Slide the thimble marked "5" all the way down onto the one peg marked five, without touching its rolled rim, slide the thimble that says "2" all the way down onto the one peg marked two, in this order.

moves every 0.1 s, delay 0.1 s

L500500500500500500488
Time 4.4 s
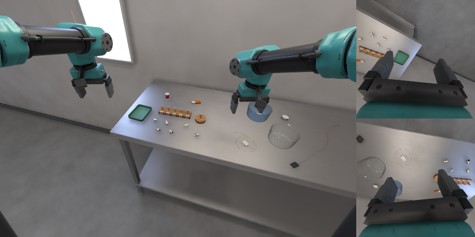C542 R568604370500600500400500496094 L425590375500600500400500497094

L503503501
L509507504499501500480
L518513508498502500500
L528520511497503501485
L535525514496504501500
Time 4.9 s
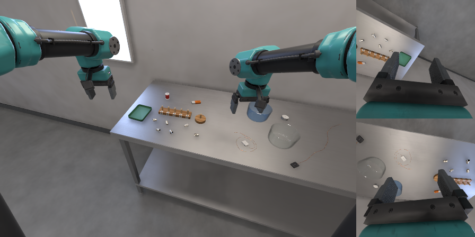C542 R568604370500600500400500496094 L431595378500600498400500499067

L538527515496504500485
L539529516496504500500
L539529516496504501488
L540529516496505501500
L539528516496505500500
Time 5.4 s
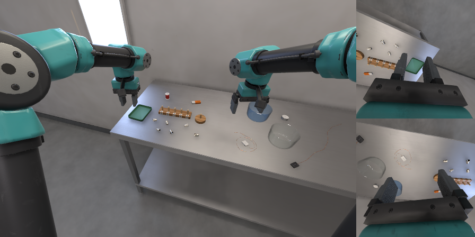C542 R568604370500600500400500496094 L452610386497599489400498507038

L539529516496504500500
L538528516496504500500
L539528516496504500500
L539529516496504501500
L540529516496504501500
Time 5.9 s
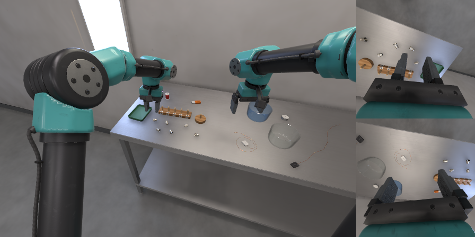C542 R568604370500600500400500496094 L473626395496598481401498515038

L538528515496504500500
L538529516496504500500
L539528516496504500500
L539528516496505500500
L539529516496505501500
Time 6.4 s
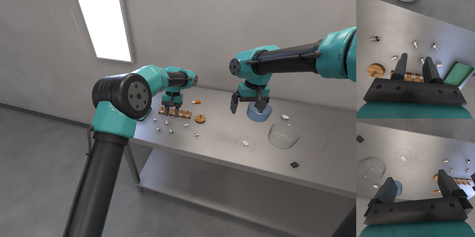C542 R568604370500600500400500496094 L495642404493596474403499523038

L537528515496504501500
L535527514496504500500
L528521511497503500500
L520515508
L510508504500501500500
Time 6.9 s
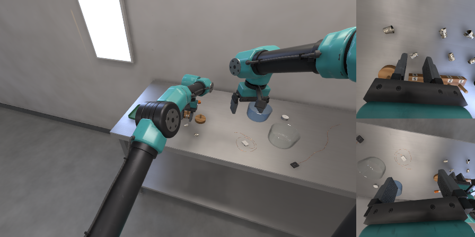C542 R568604370500600500400500496094 L513655411490594468405500530038

L504503501
hold
hold
L499500500
L497500501500504501500
L495499501500510503500
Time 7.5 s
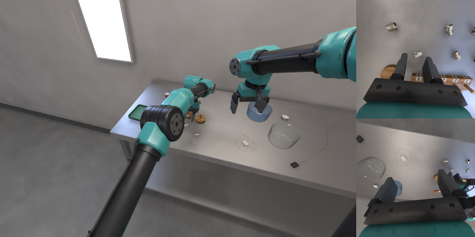C542 R568604370500600500400500496094 L515656412490594468405500531038

L491498500500517505500
L487497500500524507500
L485497501500529509500
L485497501501530509500
L485497501501531509500
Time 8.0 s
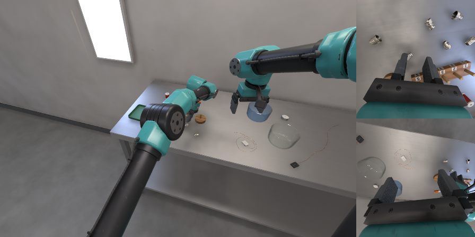C542 R568604370500600500400500496094 L509655412469592475423491563038

L485497502500531509500
L485498503500531509500
L485498503501531509500
L486498502501531509500
L487499502501531509500
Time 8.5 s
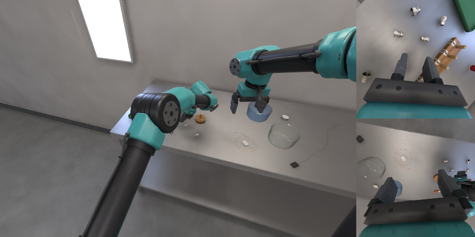C542 R568604370500600500400500496094 L501654414447585502474482595038

L487499503501530509500
L487499503500530509500
L487500503500530508500
L488500503501531508500
L488500503501531509500
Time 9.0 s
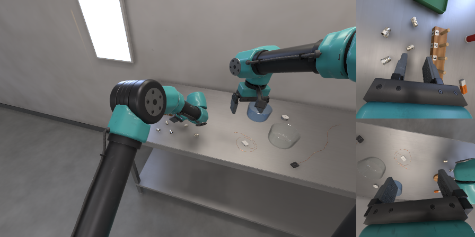C542 R568604370500600500400500496094 L494654415444575536535482592038

L488501503500531509500
L489501503500531508500
L489501502501531508500
L490502502501529508500
L491503502500526507500
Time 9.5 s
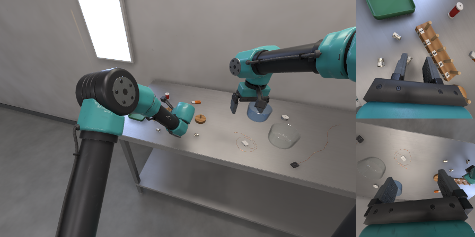C542 R568604370500600500400500496094 L488654416463567565583492555038

L493502502500520505500
L495501501501513503500
L497501501501506502500
hold
hold
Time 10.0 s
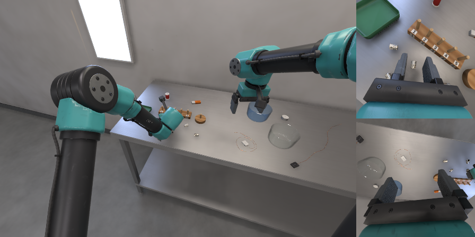C542 R568604370500600500400500496094 L485655416480564575597500526038

hold
hold
L500503500499500499494
L500507500499499499491
L500511500
L501513500
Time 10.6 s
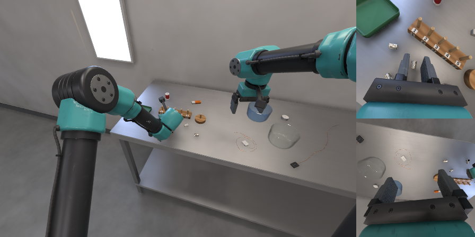C542 R568604370500600500400500496094 L485657416480564574596500527029

L500513500
L500511500
L500507500
L500505500
L500503500
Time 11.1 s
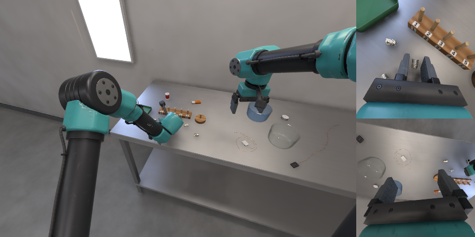C542 R568604370500600500400500496094 L485663416480564574596500527029

hold
hold
L500500500499500500484
hold
hold
hold
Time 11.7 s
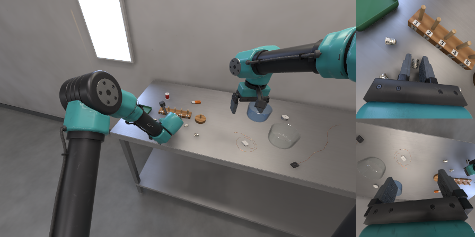C542 R568604370500600500400500496094 L485663416480565573596500527017

hold
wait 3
L500495500
L501490500500499499500
L502485500500496496500
L504481502500492491500
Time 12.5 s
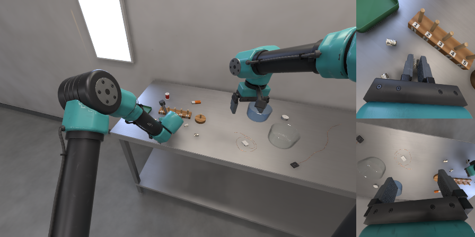C542 R568604370500600500400500496094 L485661416480565573596499527014

L507480503501487484500
L510483504500482479500
L512486505500479476500
L513488505500478475500
L513490505500478475500
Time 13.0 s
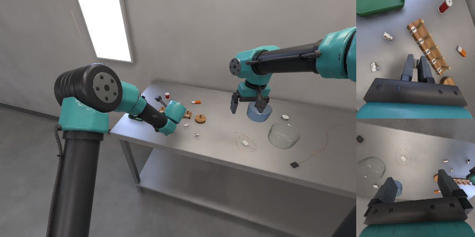C542 R568604370500600500400500496094 L489652418482571568580470552014

L513492506500478475500
L513493505500478475500
L513494505500478475500
L513495506501477474500
L513496506501477474500
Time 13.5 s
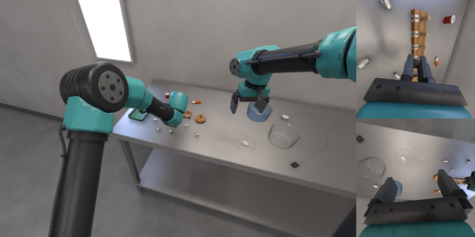C542 R568604370500600500400500496094 L496647421490578562529443576014

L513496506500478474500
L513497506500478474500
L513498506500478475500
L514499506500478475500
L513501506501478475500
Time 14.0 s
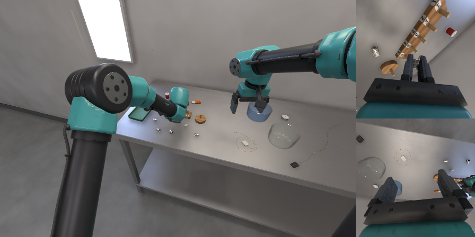C542 R568604370500600500400500496094 L504645425502579561465443575014

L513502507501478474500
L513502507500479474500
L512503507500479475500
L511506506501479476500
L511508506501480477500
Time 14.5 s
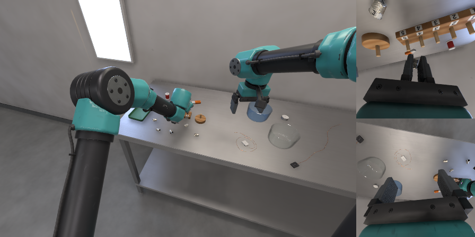C542 R568604370500600500400500496094 L511646428513575565417472549014

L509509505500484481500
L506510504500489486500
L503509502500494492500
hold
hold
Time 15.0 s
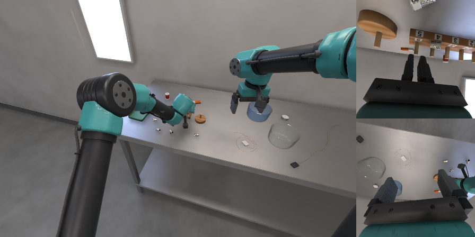C542 R568604370500600500400500496094 L515651430517570570403500524013

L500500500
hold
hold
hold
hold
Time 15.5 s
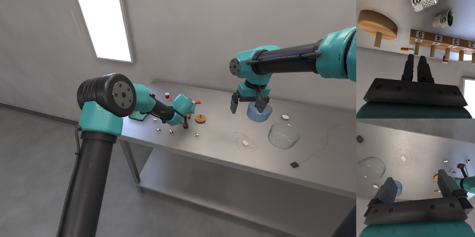C542 R568604370500600500400500496094 L515652431517570570403500524013

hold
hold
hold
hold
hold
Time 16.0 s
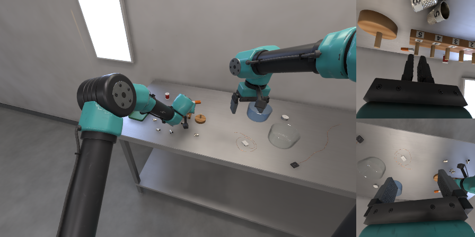C542 R568604370500600500400500496094 L515652431517570570403500524013

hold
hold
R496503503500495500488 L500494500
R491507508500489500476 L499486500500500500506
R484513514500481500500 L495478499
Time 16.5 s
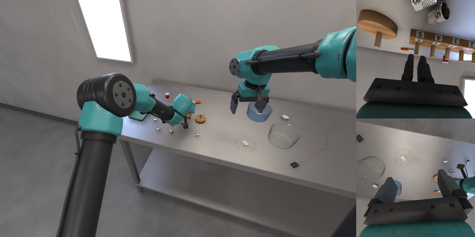C542 R568604370500600500400500493092 L515651431517570570403500524013

R479518519500474500475 L489472498500500500512
R475522522500469500500 L478473496
R474523523500467500481 L469477494500500500507
R473524524500467500500 L461481493
R473525524501467500489 L458483492500500500506
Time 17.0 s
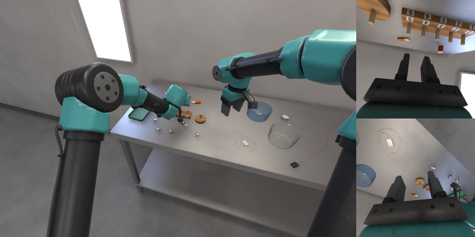C542 R556614380500600499416500446049 L506637429517570570403500524032

R473525523501467500500 L457484493
R473525523500467500500 L457484493
R473525523500467500500 L458484492
R473526523500467500500 L457484492
R473526523500467500500 L457484492
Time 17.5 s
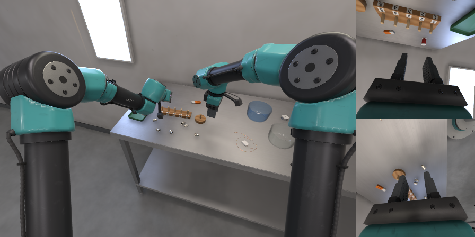C542 R541628394500600499466500406038 L482628424517569570403500524038

R473526524501467501500 L458485493
R473527524501467501500 L460485492
R474527523500467500500 L464487493
R473527523500467500500 L473490495
R473528523501468500500 L484494497
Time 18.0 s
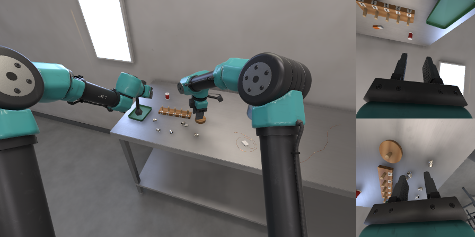C542 R526643407500600499529499404038 L460619420518569570403500524038

R475528523501469500500 L492497499
R477525521500471500500
R483519515500478500500
R489512509501486500500
R495506505
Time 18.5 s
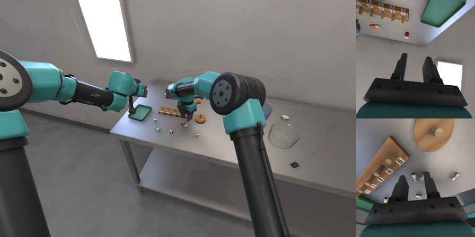C542 R513657418500600499575499434038 L455618419517570570403500524038

hold
R500500500500500501500
hold
R501500500500500500500
R500500500500500500482
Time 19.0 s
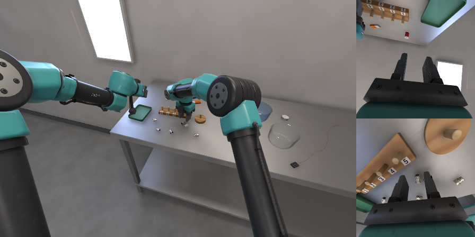C542 R512658419500600500578500438038 L456618419517570570403500524038

R500500500
hold
hold
hold
R501503500
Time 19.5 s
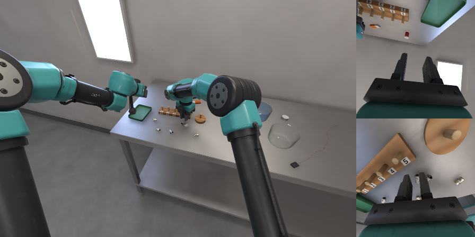C542 R512658419500600500578500438020 L456618419517570570403500524038

R503507501500501499500
R503510501
R502511501500501500500
R501510501
R501509500
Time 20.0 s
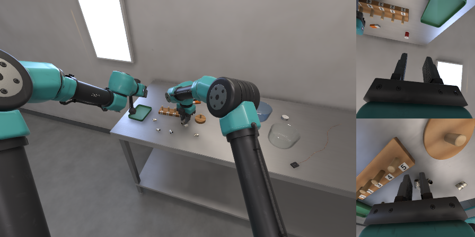C542 R513663420500600500578500437020 L456618419517570570403500524038

R500507500
R500506500
hold
hold
R500500500500500500492
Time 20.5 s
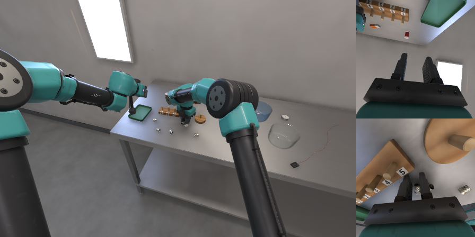C542 R513666420500600500577500437020 L456618419517570570403500524038

hold
hold
hold
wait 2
R500495500
R500490500501500500500
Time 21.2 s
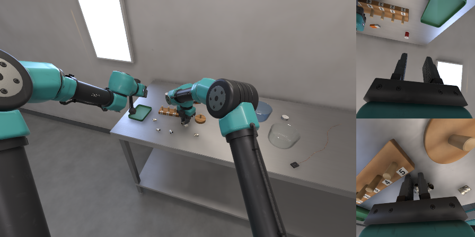C542 R513666420500600500577500437014 L455618419517570570403500524038

R500480502504499498500
R501472504509497495500
R503468506516495492500
R504469508522493489500
R503475509522492489500
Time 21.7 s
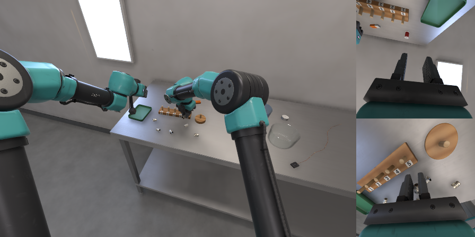C542 R514652422509598519581504441014 L455618419517570570403500524038

R502481508521493490500
R502485507520493490500
R502488507519493490500
R502490507519494491500
R502492507520493491500
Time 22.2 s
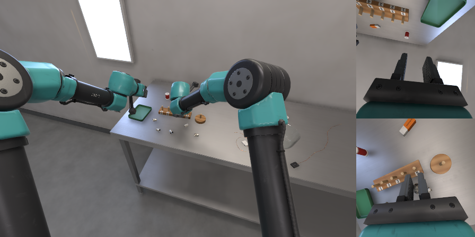C542 R515643426522580556589506455014 L455618419517570570403500524038

R502493507520493491500
R503495508521493490500
R502498509523492488500
R502502508523492489500
R501507506520493491500
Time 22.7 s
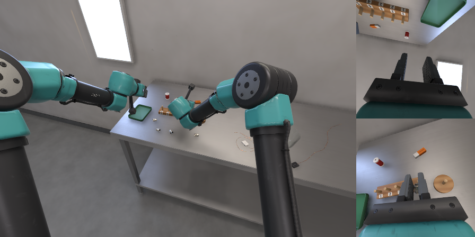C542 R516640430525546585595503470014 L455618419517570570403500524038

R501509505515495493500
R501509503509497496500
R501506502504499498500
hold
hold
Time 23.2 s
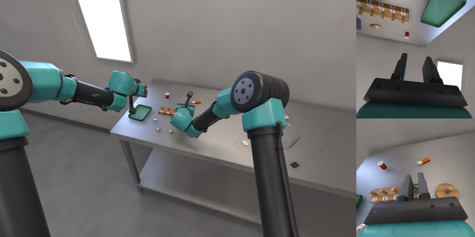C542 R516644432522527594597500477014 L456618419517570570403500524038

hold
R501500503
R502501507
R503502510
R503502511500501500500
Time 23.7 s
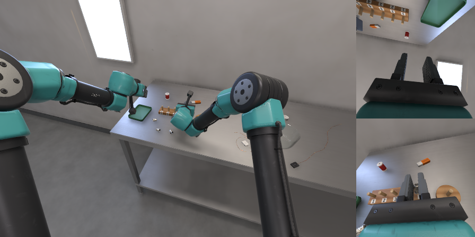C542 R517644434523527594597500477014 L456618419517570570403500524038

R503503509
R501504505
R500505502
R500506500
R500508498
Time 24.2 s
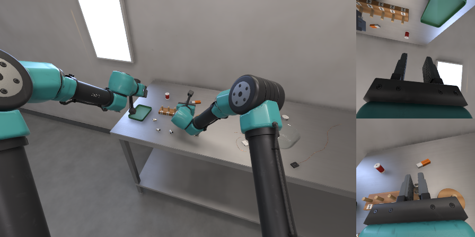C542 R518646437523527593597500476014 L456618419517570570403500524038

R499509497
R499510497
R500510498
R500509499499500500500
R500506499
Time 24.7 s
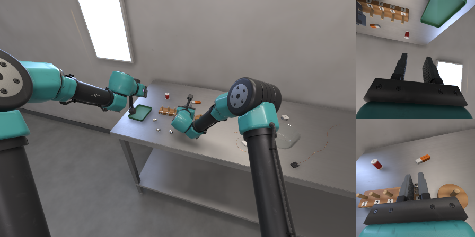C542 R517651436523527593597500476015 L456618419517570570403500524038

R500503500
hold
hold
hold
R500499500500500500503
R500499500500500500506
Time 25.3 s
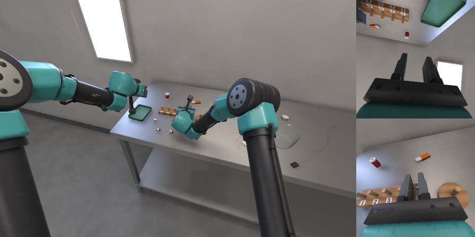C542 R517652436523528593597499476014 L456618419517570570403500524038

R500499500
R500499500500500500505
R500495499
R499491497500500500503
R499484494
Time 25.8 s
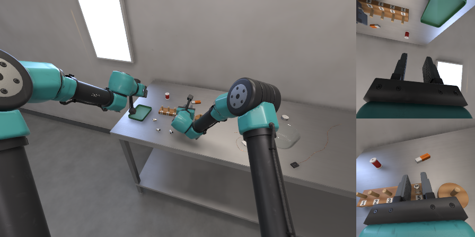C542 R517651436523528593597499476025 L455618419517570570403500524038

R498481493
R498483494
R499489496
R500494498
hold
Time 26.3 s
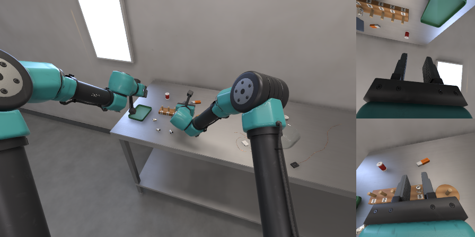C542 R517643433523528593597499476028 L455618419517570570403500524038

hold
R496501497496498499503 L495500499
R492503493490495499504 L488499498
R486505487481492499500 L478497496
R481508482474489498500 L471497495
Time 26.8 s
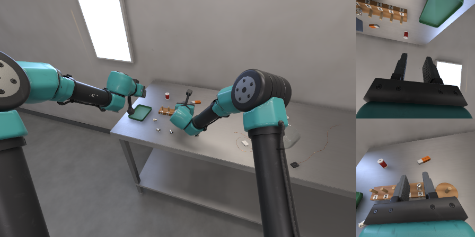C542 R515643431520534592598497479032 L453618419517570570403500524038

R479508480472488497500 L469497494
R481509480473488498505 L471498494
R483509481476490498500 L477498496
R486508484480491498500 L485498497
R487507486482492499500 L491499498
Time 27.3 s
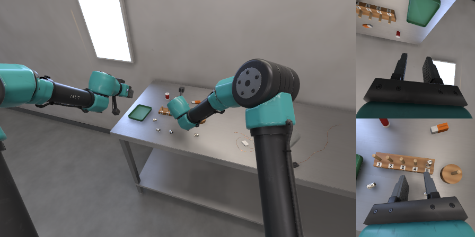C542 R505648421506573568599488504037 L438616416518569570403500524038

R489506487483493499500
R489507487484493498500 L499501500
R490507487484494498500
R489507487484494498500
R489508486483493498500 L500500500
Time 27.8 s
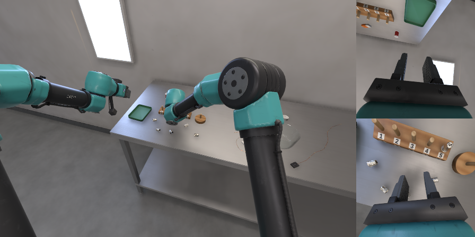C542 R499652414500591542597490521037 L436616416518570570403500524038

R488510484480492497500
R486510482478490497500
R487509484481492498500
R491507488486494499500
R495504493491497499500
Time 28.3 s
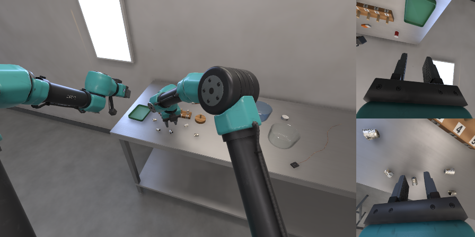C542 R491656405499600508592498539037 L436616416517570570403500524038

hold
hold
hold
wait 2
R501501501
hold
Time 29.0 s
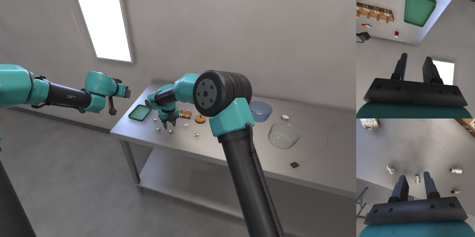C542 R490657403500600500591500541037 L436616416518570570403500524038

R501500500
hold
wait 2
R500503501500500500494
R500507501500500500492
R500511501
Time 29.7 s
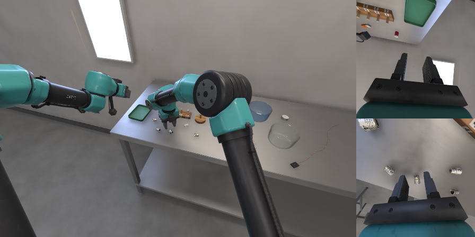C542 R490658404500600500591500541037 L436616416518570570403500524038

R500513500500501500500
R500513500
R500511500
R500508500500500500497
R500505500
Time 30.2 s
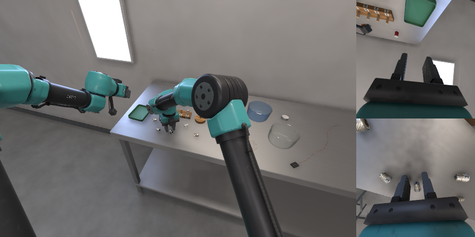C542 R490665404500600500592500540027 L436616416517570570403500524038

hold
R500501500
R500500500500500500486
hold
hold
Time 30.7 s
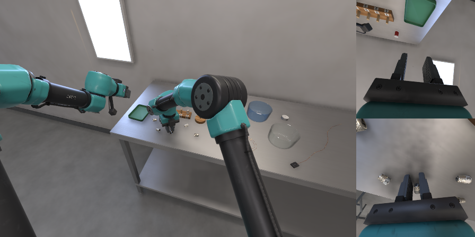C542 R490666404500600500592500540014 L436616416517570570403500524038

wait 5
R499500500
hold
hold
hold
R500496500
R500491501501500500500
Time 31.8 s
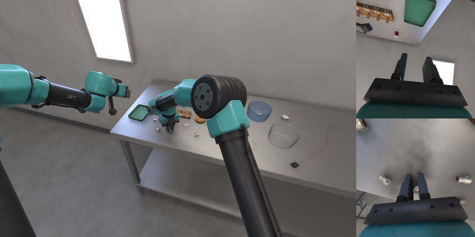C542 R490666404500600500592500540014 L436616416517570570403500524038

R499485504505502500500
R499480509509504500500
R499478516516507501500
R498480521521509502500
R497483521522509502500
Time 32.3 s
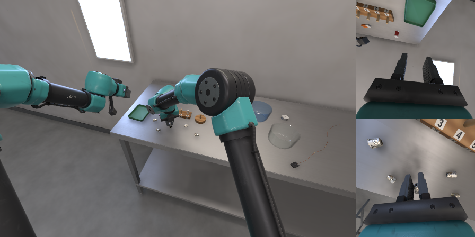C542 R490656409500598519595494532014 L436616416518570570403500524038

R498487519520509502500
R498489518519508502500
R498490518519508502500
R498491518519508502500
R499491518519508502500
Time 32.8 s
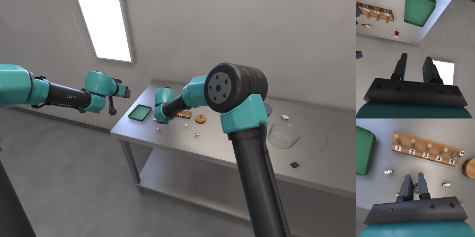C542 R489649420503585553598488513014 L436616416518570570403500524038

R498491519521509502500
R498490523525510502500
R499490525528511502500
R499491526529512503500
R498494524527511502500
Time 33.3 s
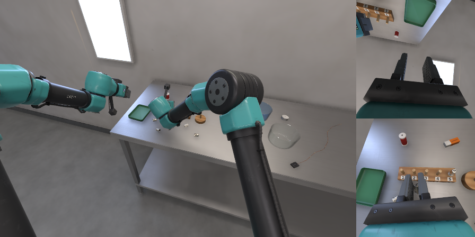C542 R488643431514553583599492489014 L436616416517570570403500524038

R499499519522509501500
R500503512516506501500
R501505506509503501500
R500504503503502500500
R500502501
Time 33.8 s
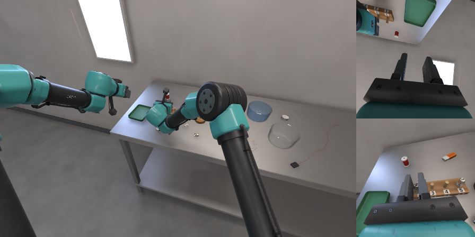C542 R487643439524527593597500475014 L436616416517570570403500524038

R500501500500500500500
hold
R500500500
R500500501
R501500504
R502501507
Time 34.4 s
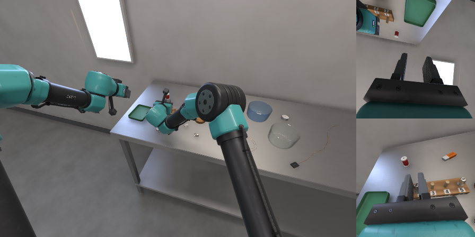C542 R487644439524527593597500475014 L436616416517570570403500524038

R503501510
R503501510
R502503508
R501505504
R501506502
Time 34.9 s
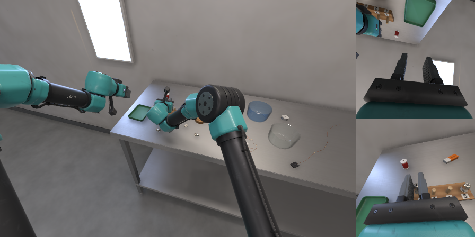C542 R488644444524527593597500475014 L436616416517570570403500524038

R500506500
R499508498
R499509497
R500510498
R500510498
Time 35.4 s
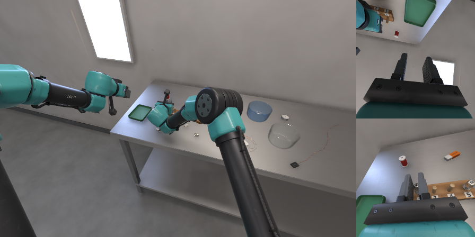C542 R488649443524527593597499475014 L436616416517570570403500524038

R499508498
R499505499
hold
hold
R500500500500500500503
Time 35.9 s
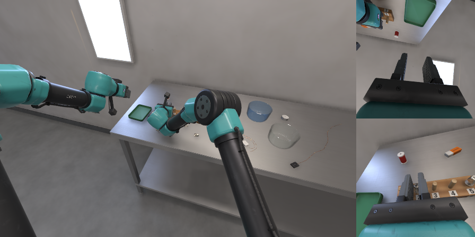C542 R488652443524527593597500475015 L436616416517570570403500524038

R500499500500500500506
hold
R500498500500500500505
R500494498
R499488496500500500505
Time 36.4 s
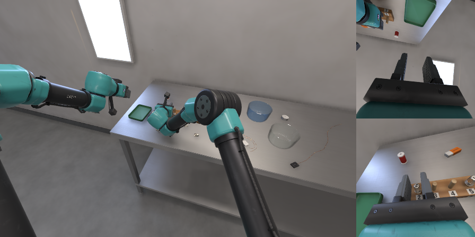C542 R488652443524527593597500475025 L436616416518570570403500524038

R498479492
R497472488500500500504
R496467483
R494466479500500500504
R494465477
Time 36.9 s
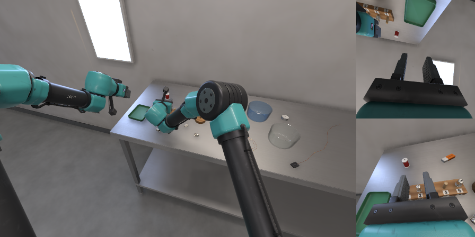C542 R487639437524527593597500475034 L436616416518570570403500524038

R494467477
R495474481
R497482488
R499491494
R499497498
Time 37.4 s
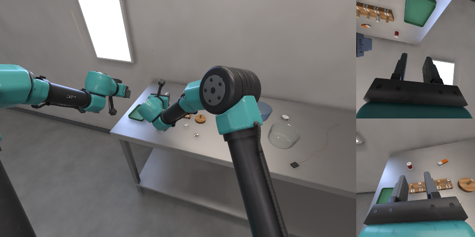C542 R484624426524527593597500475038 L436616416518570570403500524038

hold
hold
hold
hold
hold
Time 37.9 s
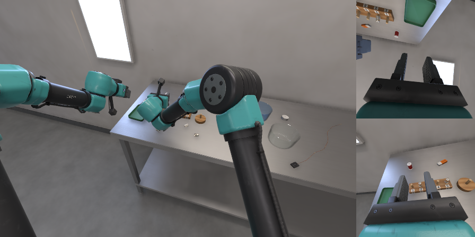C542 R484623426524527593597500475038 L436616416518570570403500524038

hold
hold
hold
hold
hold
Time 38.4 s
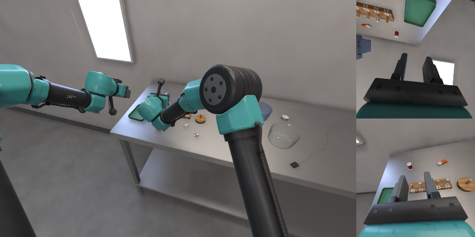C542 R484623426524527593597500475038 L436616416518570570403500524038

done
